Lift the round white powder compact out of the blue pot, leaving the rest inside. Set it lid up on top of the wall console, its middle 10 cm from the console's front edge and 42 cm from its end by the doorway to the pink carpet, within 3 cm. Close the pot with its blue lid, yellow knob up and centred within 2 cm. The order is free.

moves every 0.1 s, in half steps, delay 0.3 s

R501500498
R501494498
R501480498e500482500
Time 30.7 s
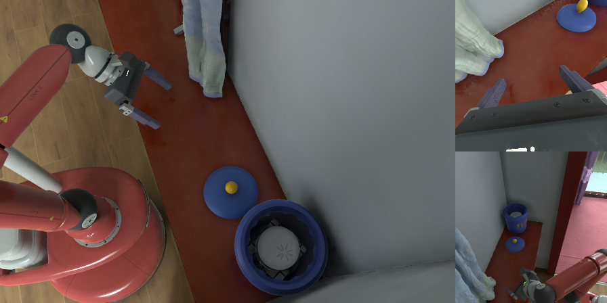C568 R468675351571568481486487402110e386646285

R501464498e500464500
R500452500e500454500
R498448499e502456501
R501450498e502458501
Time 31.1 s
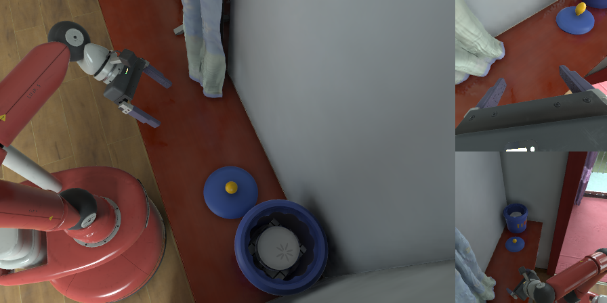C568 R468672351571568481486486402110e386645286

R501456498e500458500
R501464498e500458500
R501474498e498460499
R501488498
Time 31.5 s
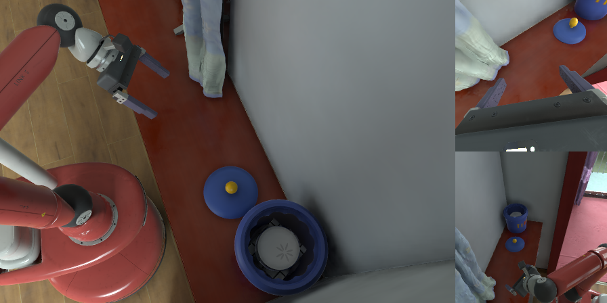C568 R468662351571568481486487402110e386636286

hold
hold
hold
hold
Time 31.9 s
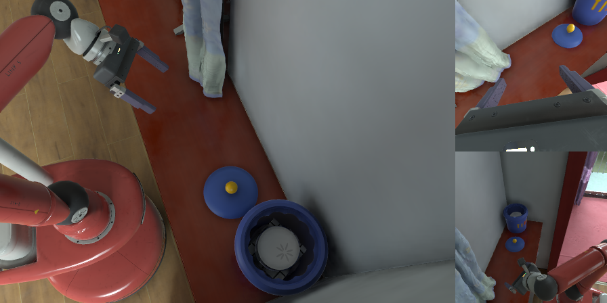C568 R468658351571568481486487402110e386628285

R509494485502502501464
R522490469503506502500
R535484447504508505500
R546478432505512508500
R554474420507514507500
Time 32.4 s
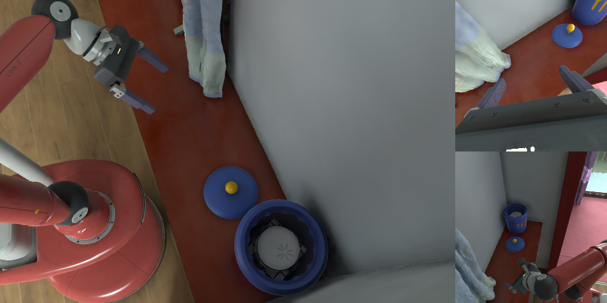C568 R469657350570568481486487402106e386629285

R558476418507514507500
R557474415507514507500
R559474416506514509500
R559474416506514509500
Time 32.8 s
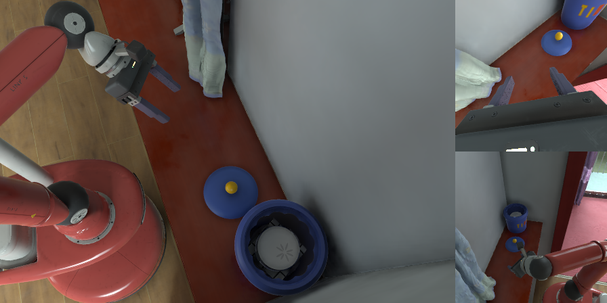C568 R478653337566572478478490403074e385629284

R559474416506514506500
R557474415506514506500
R556474417507514507500
R559478416507514507500
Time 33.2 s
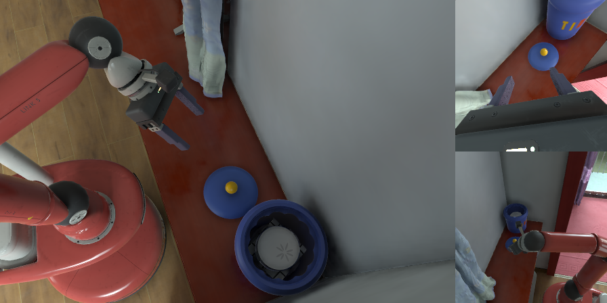C568 R490648319559577476469493405074e388628286

R559482416506510509500
R560486415506508509500
R560488415506506506500
R559494416506504506500
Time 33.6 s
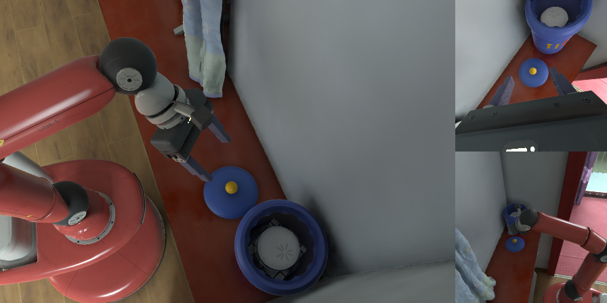C568 R502643302552582474460496408074e395627291

R557498420506502506500
R545500438504500505500
R529500457502498504500
R520500468503498502500
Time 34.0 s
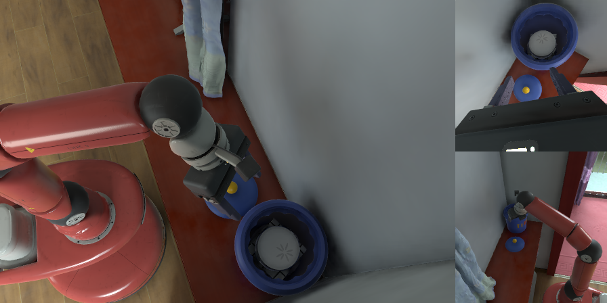C568 R514641284545586476456498410074e408626301

R519502469503498502500e539508498
R520502472e535506482
R517500473502500501500e528506470
R513500475502500501500e523506470
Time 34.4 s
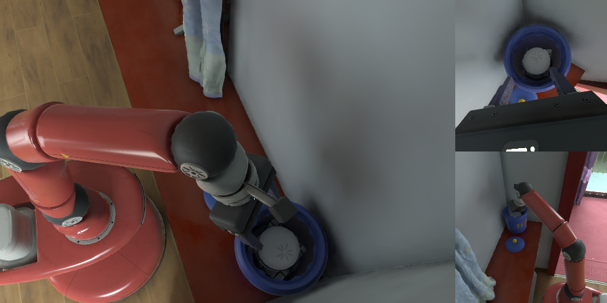C568 R522641274543588479457499410074e421628306

R509500482502498501500e517504480
R505500491e511502490
hold
hold
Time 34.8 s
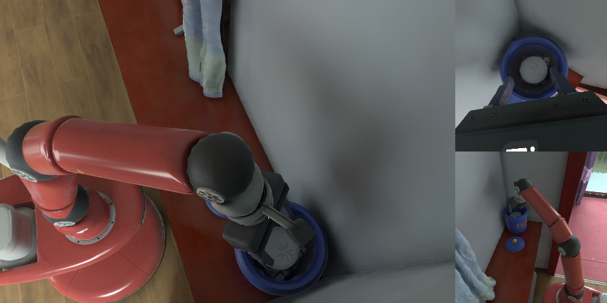C568 R526642268541589480458500409074e427630301

hold
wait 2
R497498498
hold
hold
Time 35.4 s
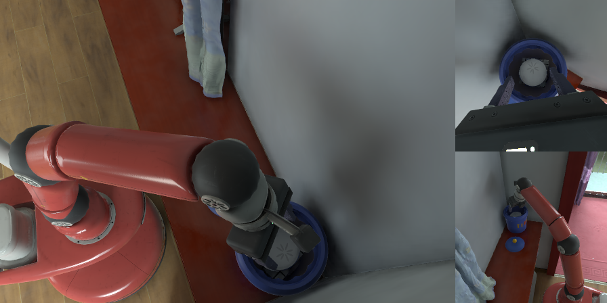C568 R527642267541589481458500409074e429630300

hold
R500508500501500506500
R501518498505500510500
R505528496508500514500e529510483
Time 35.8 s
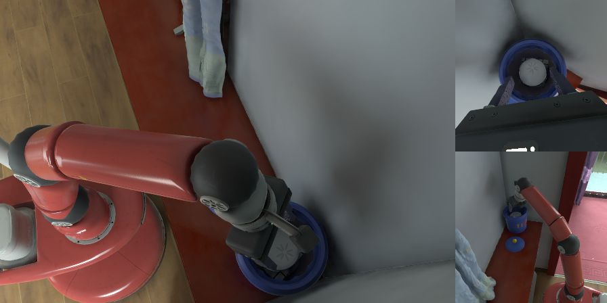C568 R527642267541589481458500409074e428630300

R506532494508500514500e531512479
R506532494506500513500e526510485
R506530499504500509500e521510492
R504524498503500507500e516508493
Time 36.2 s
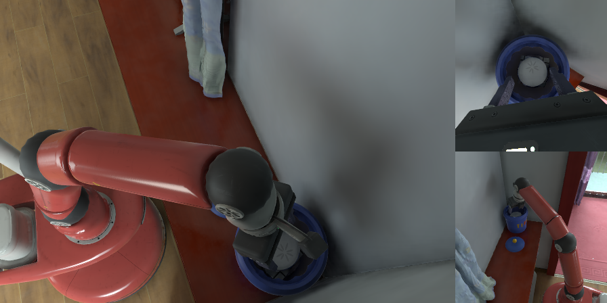C568 R528646267534593484458500409074e432631298

R504524498503500507500e513506494
R505524496503500507500
R502522497501500506507
R501512498501500503500
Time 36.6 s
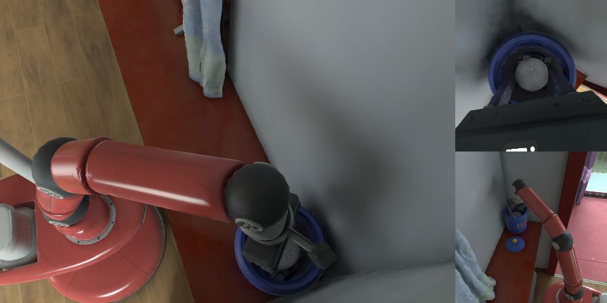C568 R529652266528595487458500409074e436634296

hold
hold
hold
hold
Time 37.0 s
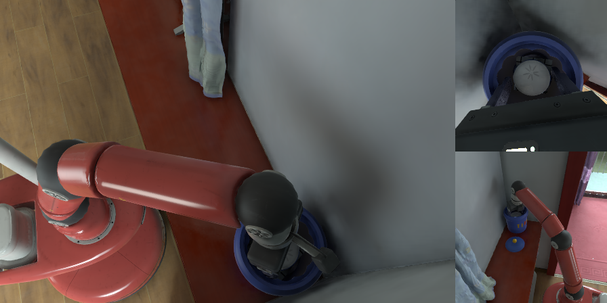C568 R530656266525596488458500409081e438634295

R498500499503500499500
R500506500
R500510500
R499510502502500501500
R500508500
R501510498502500501500
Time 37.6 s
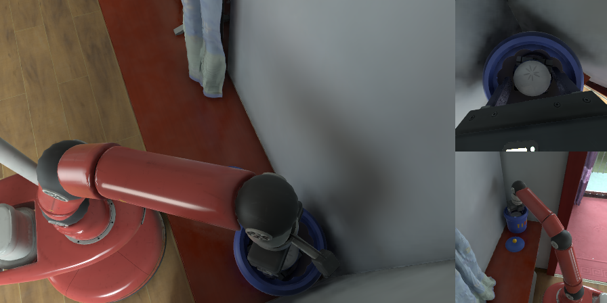C568 R530657266525596489458501409081e438634295

R501510498501500503500
R501510498
R500510500
R500508500502500501500
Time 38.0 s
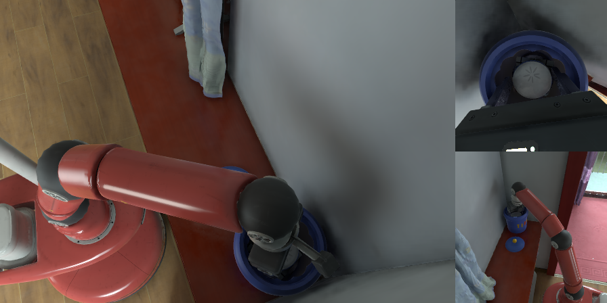C568 R530659266524597490458501409081e438634295

R498504499
hold
hold
R497498501
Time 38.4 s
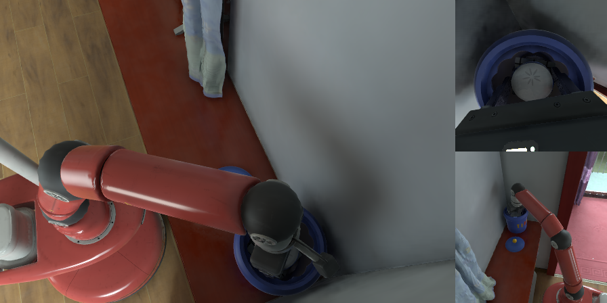C568 R531661266523597491458501409081e439634295

R497498501500500500494
hold
hold
R500500500
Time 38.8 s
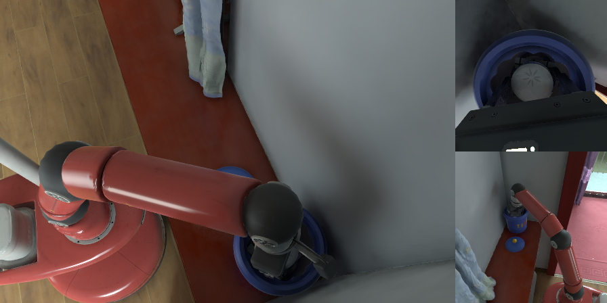C568 R531662265522597491458501409081e439634295

hold
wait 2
R496486500498500499500
R493472500498500496500
R492462502496500495500
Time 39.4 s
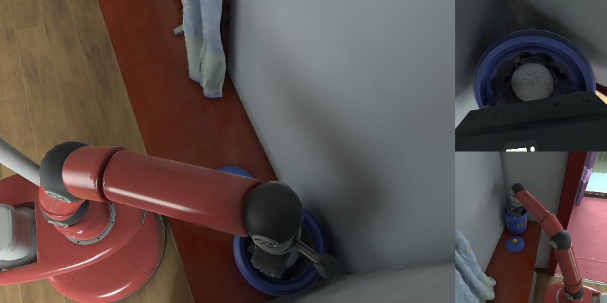C568 R531662266522597491458501409079e439635295

R491460504495500492500
R491452504495500490500
R488442504493500484500
R484432507491500480500
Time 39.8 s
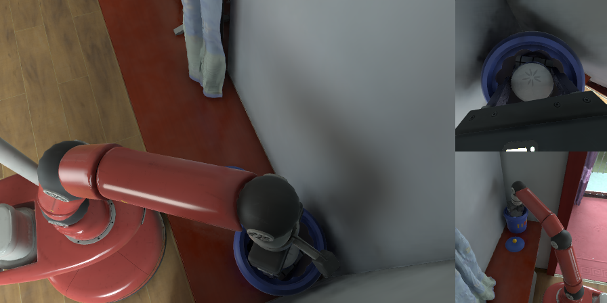C568 R530656266525596489458500409079e439634295

R477428511490500478500
R464438536493492481500
R451454561496484488500
R442474582498480496500
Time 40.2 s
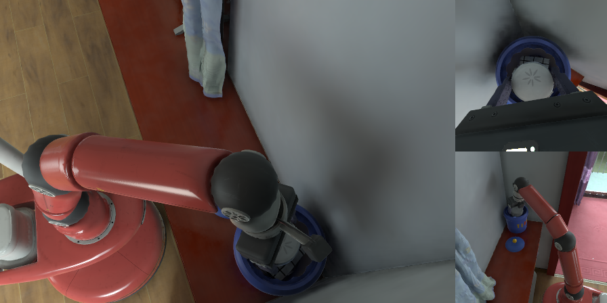C568 R527644267536592484458500409079e433632296

R441492593501476503500
R440506597502474508500
R440512597502474508500
R442522594502476508500
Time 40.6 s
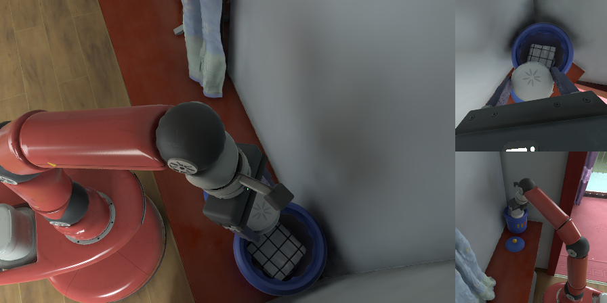C568 R517636281544589485469500405079e418627300

R442532591502476508500
R445546586501478510500
R445554581501480510500
R447560578501482510500
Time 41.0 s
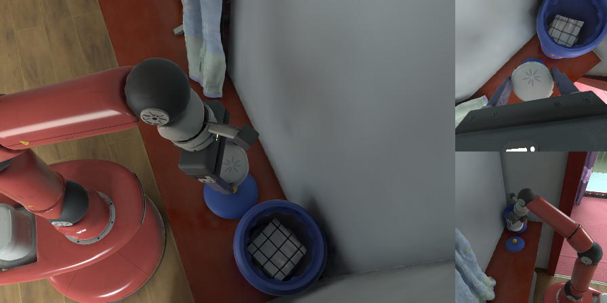C568 R505640301541591494487499401079e405626302

R447562578501482510500
R450562577501482510500
R452562574501482510500
R457564565501486510500
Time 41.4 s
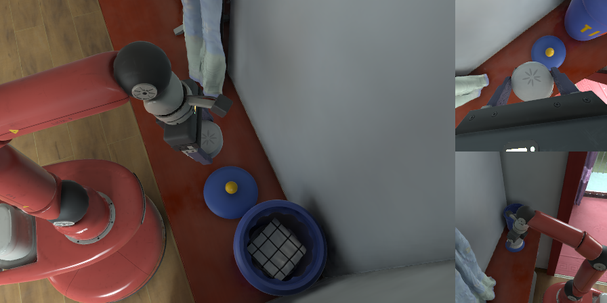C568 R494652319535594500501499400079e394626302

R466566552500488507500
R476564535501492506500
R486560519501496503500
R493552507501498503500
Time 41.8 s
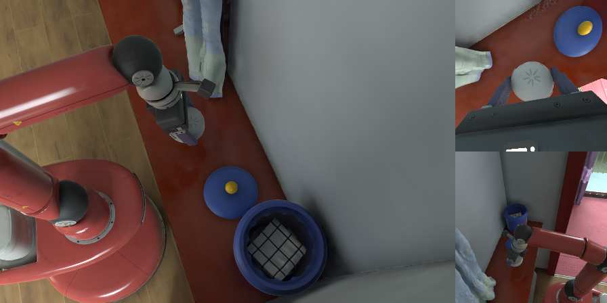C568 R485666334528596503513499401079e389626301

R496540502
R498522499
hold
hold
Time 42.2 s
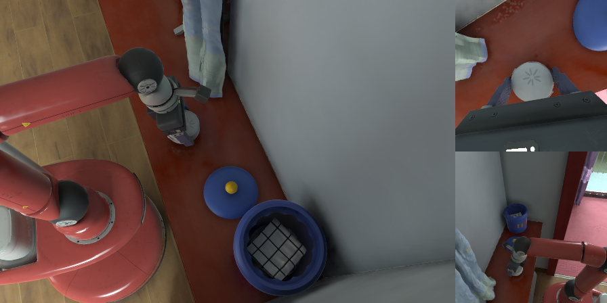C568 R482678338526596504516500401079e387627301

hold
hold
hold
R502498497
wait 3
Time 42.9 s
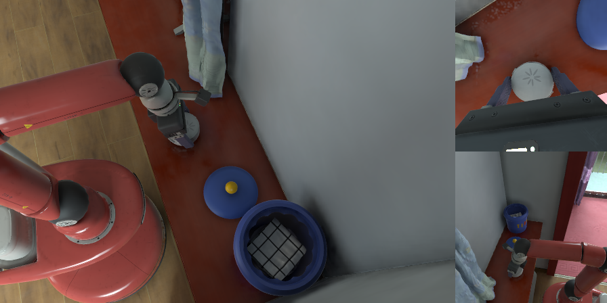C568 R482680338526596504516500401079e387627301

R498502499
R498506499
R501508498
R501510498
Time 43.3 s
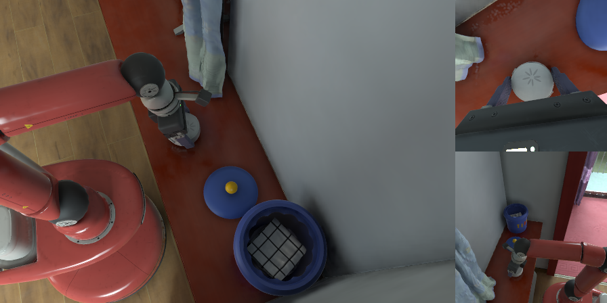C568 R482680338526596504516500401079e387627301

R499512497
R498512499
R498510499
R499498497
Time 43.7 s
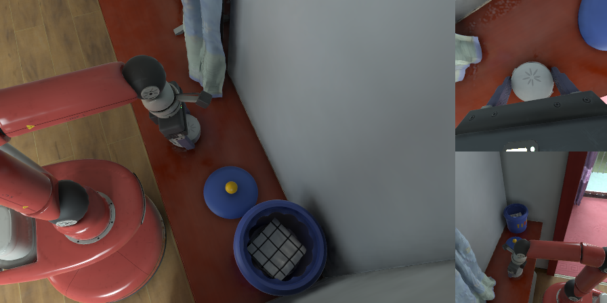C568 R482682338526596504516500401079e387626301

hold
hold
hold
hold
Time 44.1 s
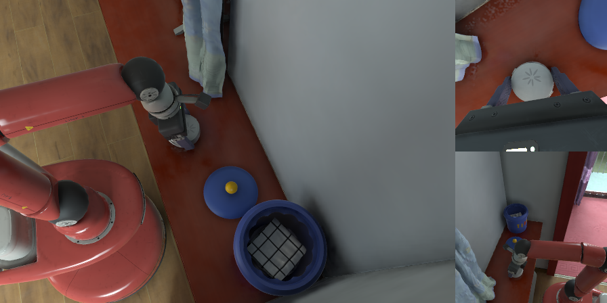C568 R482682338526596505516500401079e387627300

hold
R498500499500500500518
hold
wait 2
R501492498499500497500
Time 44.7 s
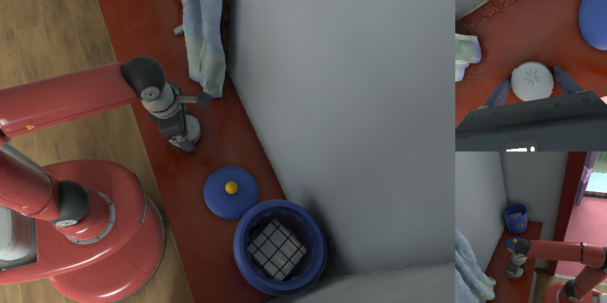C568 R482682338526596504516500401095e387627300

R501474498501502491500
R500456496501506484500
R504444486500510477500
R515448472502512471460
R529470450501514468460
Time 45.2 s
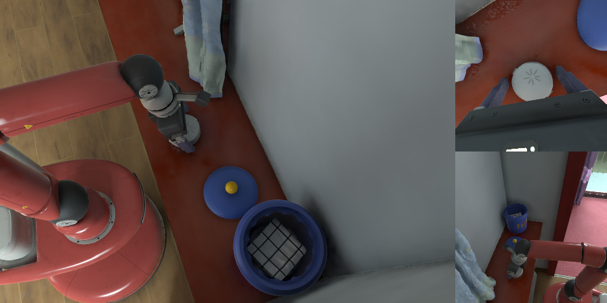C568 R482680338529596504516500401097e386627300

R538492432501514468460
R541502426500514469467
R540502424500514469500
R540502424501514468500
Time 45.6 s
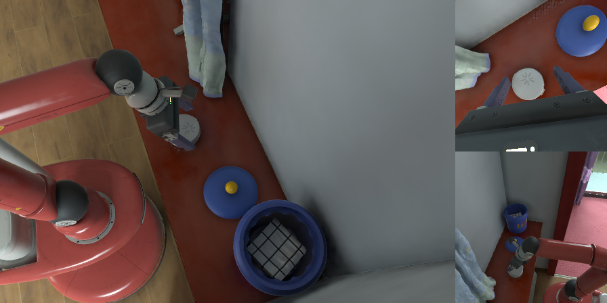C568 R485671332547588501507498400083e378628299

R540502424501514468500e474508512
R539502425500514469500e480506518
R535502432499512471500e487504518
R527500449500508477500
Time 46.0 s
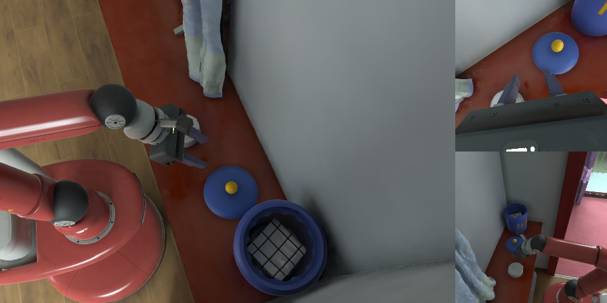C568 R494671317565575496496498400050e371630298

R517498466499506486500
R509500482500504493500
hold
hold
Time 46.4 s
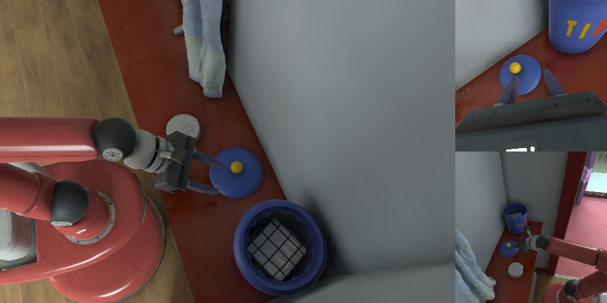C568 R501672303579561490488500401050e368631301

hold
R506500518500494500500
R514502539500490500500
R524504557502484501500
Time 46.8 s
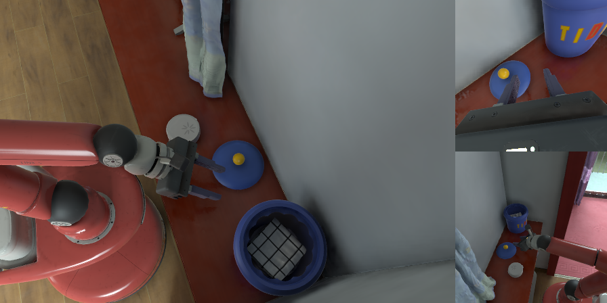C568 R502672301581558489486500401050e368631302

R528508565502482501500
R532514548500486500500
R535520524
R534522507500498500500
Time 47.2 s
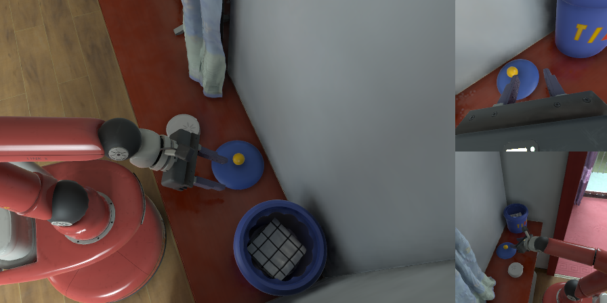C568 R505672308581558494493500400050e371630301

R529520499
R517512496
hold
hold
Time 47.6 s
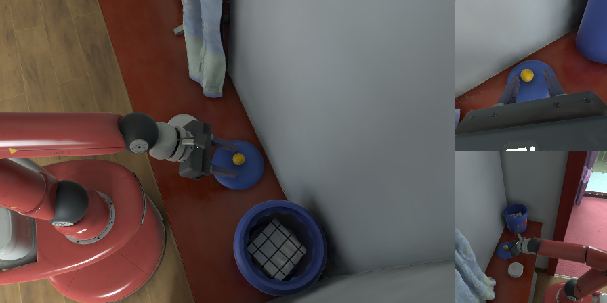C568 R512676315581559499499500400050e379628301

R500500500500500500472
hold
hold
hold
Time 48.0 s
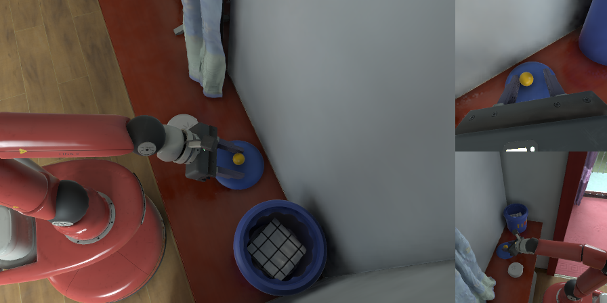C568 R514677315581559499499500400050e382627302

R499500497
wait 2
R499482497
R498462496
R498440492500502500500
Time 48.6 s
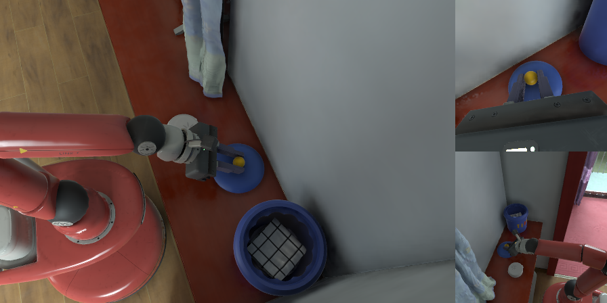C568 R514677315581558499499500400025e382627302

R498424487500506500500
R502408482500510500500e499500506
R502400478501512498500e504498509
R503396476501514498500e512498507
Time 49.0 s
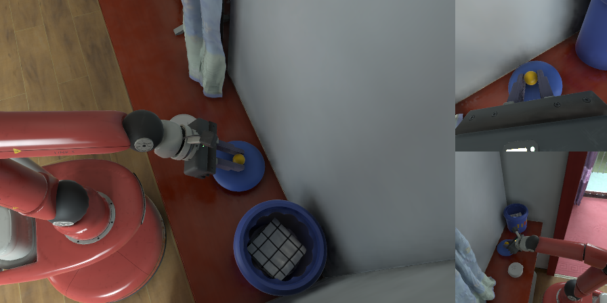C568 R513671315581559499499500400025e381628301

R504396474500514500500e520496505
R510404461500514500500
R519416443500516500500
R527442422500516500500
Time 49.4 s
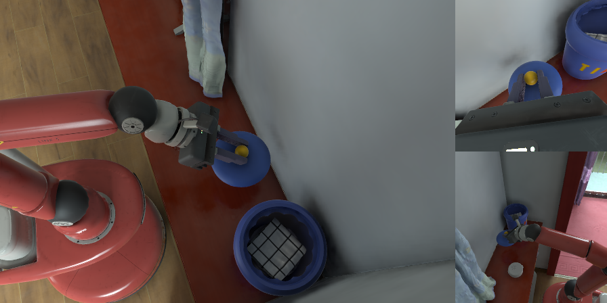C568 R514650311581558492491500400025e381627302

R533466408500516500500
R539486399501516498500
R539498399501516498500
R539502399498516499500
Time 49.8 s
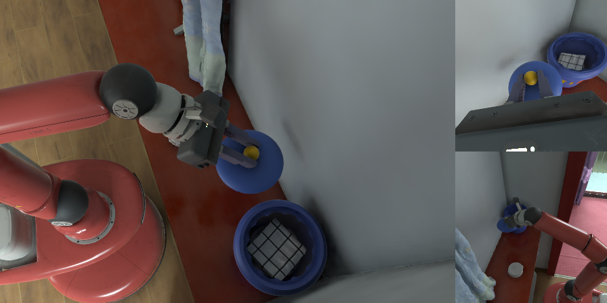C568 R517633300579559484480500402025e389626302

R537504403498514499500
R531510420500512500500
R521518440500510500500
R511524467
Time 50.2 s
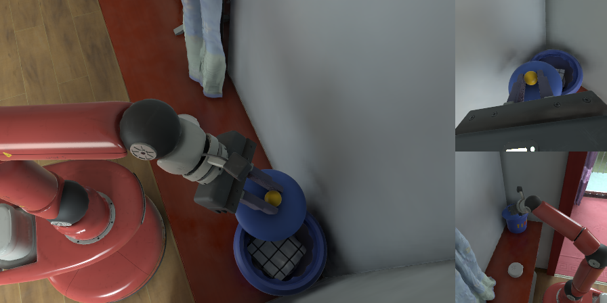C568 R525632279577559475469500405025e398626301

R502526485
R498516496
R498506499
hold
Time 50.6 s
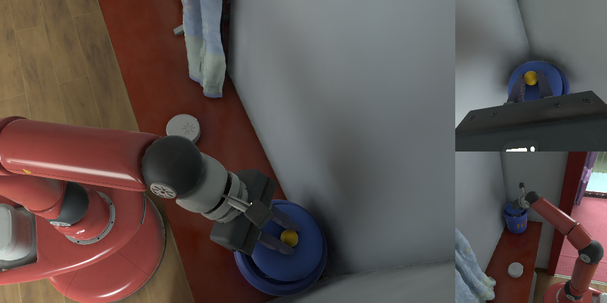C568 R530635266575559470462500407025e405626301

hold
hold
hold
R496498500
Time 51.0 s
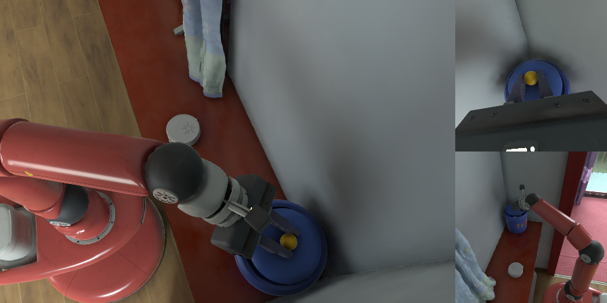C568 R530638266575559470462500407025e404626301

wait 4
R494500501
R489502503
R489504503
R494508501
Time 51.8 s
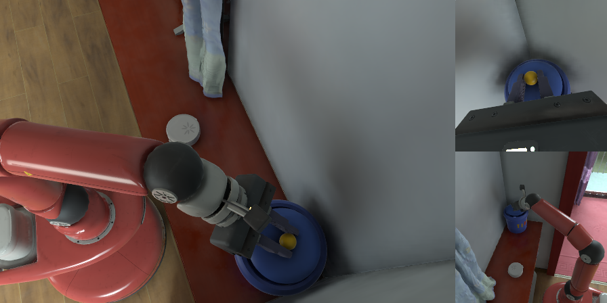C568 R530638266575559470462500407025e404626301

R498510499
R498512499
R498512499
R498514499
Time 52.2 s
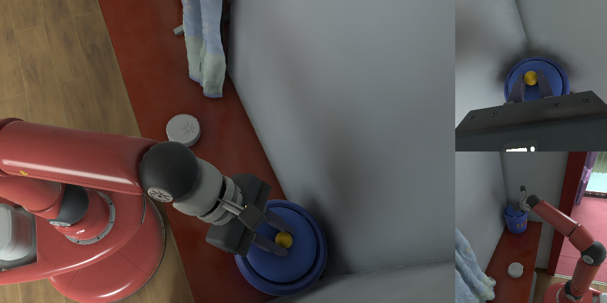C568 R529639266575559470462500407025e402626301

R501498498
hold
hold
R498500499
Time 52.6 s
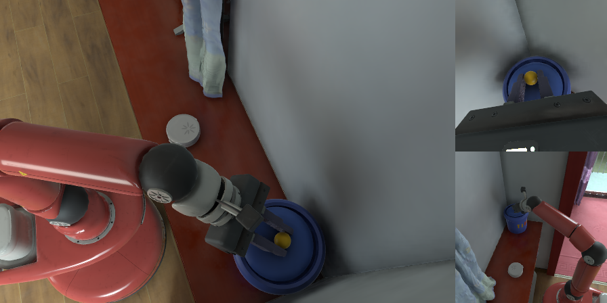C568 R528640267576558470462501407025e401625301

hold
hold
R499500497
R501502498
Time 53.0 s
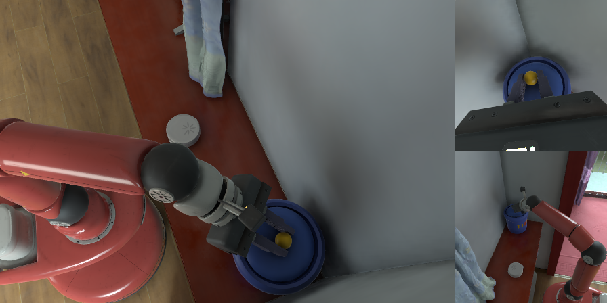C568 R529640266575559470462500407025e402626301

R502504497
R501508498
R499510497
R498510499
R498510499
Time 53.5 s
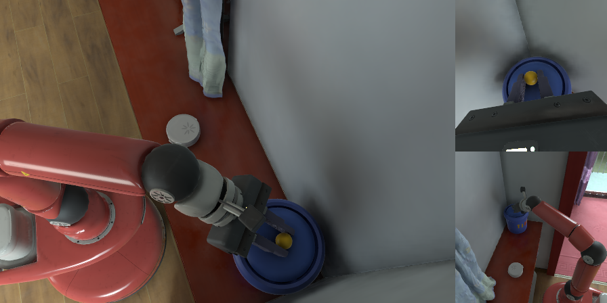C568 R529640266575559469462500407025e402626301

hold
R501500498
R501500498502500501500
hold
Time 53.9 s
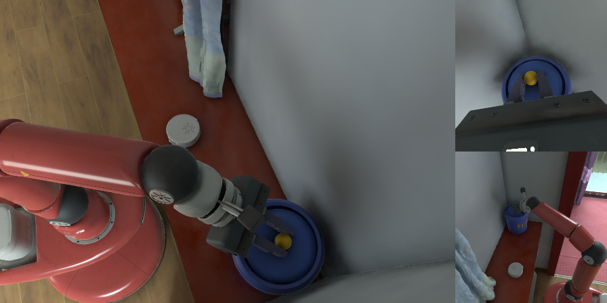C568 R529641266575558469462500407025e401625301

hold
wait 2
R498500499502502501530
hold
hold
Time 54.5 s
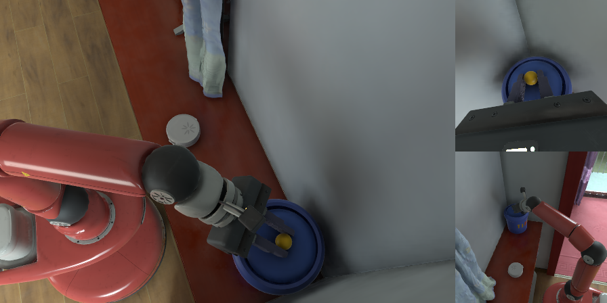C568 R529641266575558469462500407025e402626301

hold
hold
hold
R492490502
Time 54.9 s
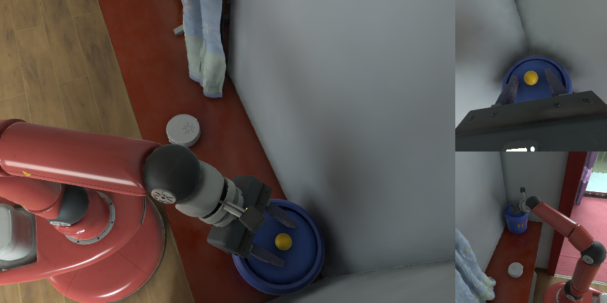C568 R529641266575559469462500408055e402626301

R476476509
R453456518
R435440526
R435438526
R448450520
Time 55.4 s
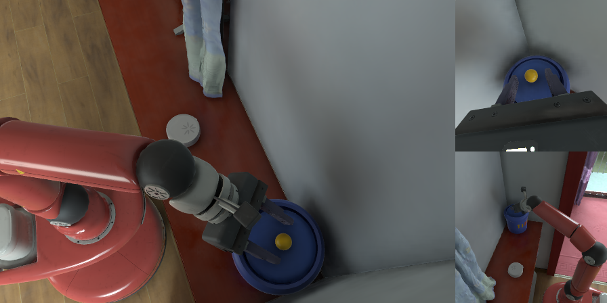C568 R526638267574559469462500408055e400626301

R468470511500500500500
hold
hold
R501500498
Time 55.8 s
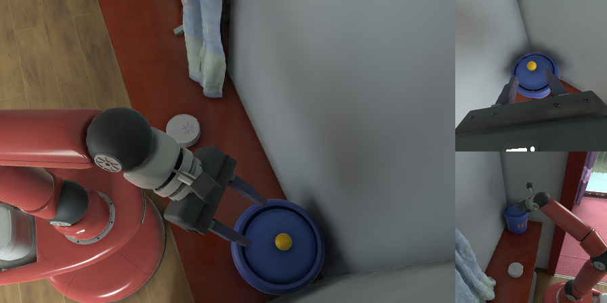C568 R514627272575559469462500408055e391626301

hold
hold
hold
hold
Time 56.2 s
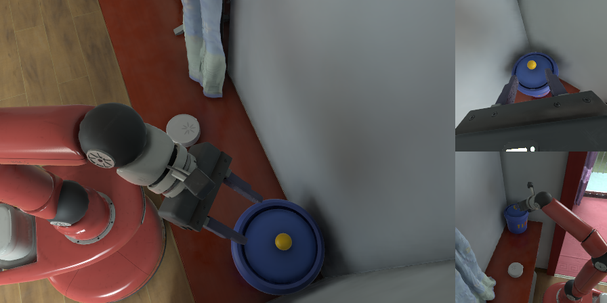C568 R513626273575559469462500408055e390626301

hold
hold
hold
hold
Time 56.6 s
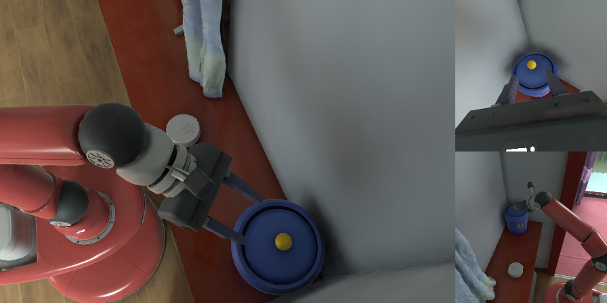C568 R513626273575559469462500408055e390626301

hold
hold
hold
hold
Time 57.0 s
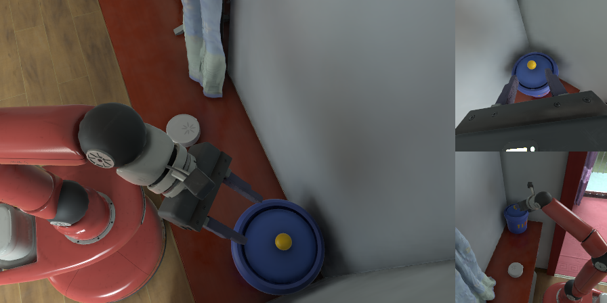C568 R513626273575559469462500408055e390626301

done
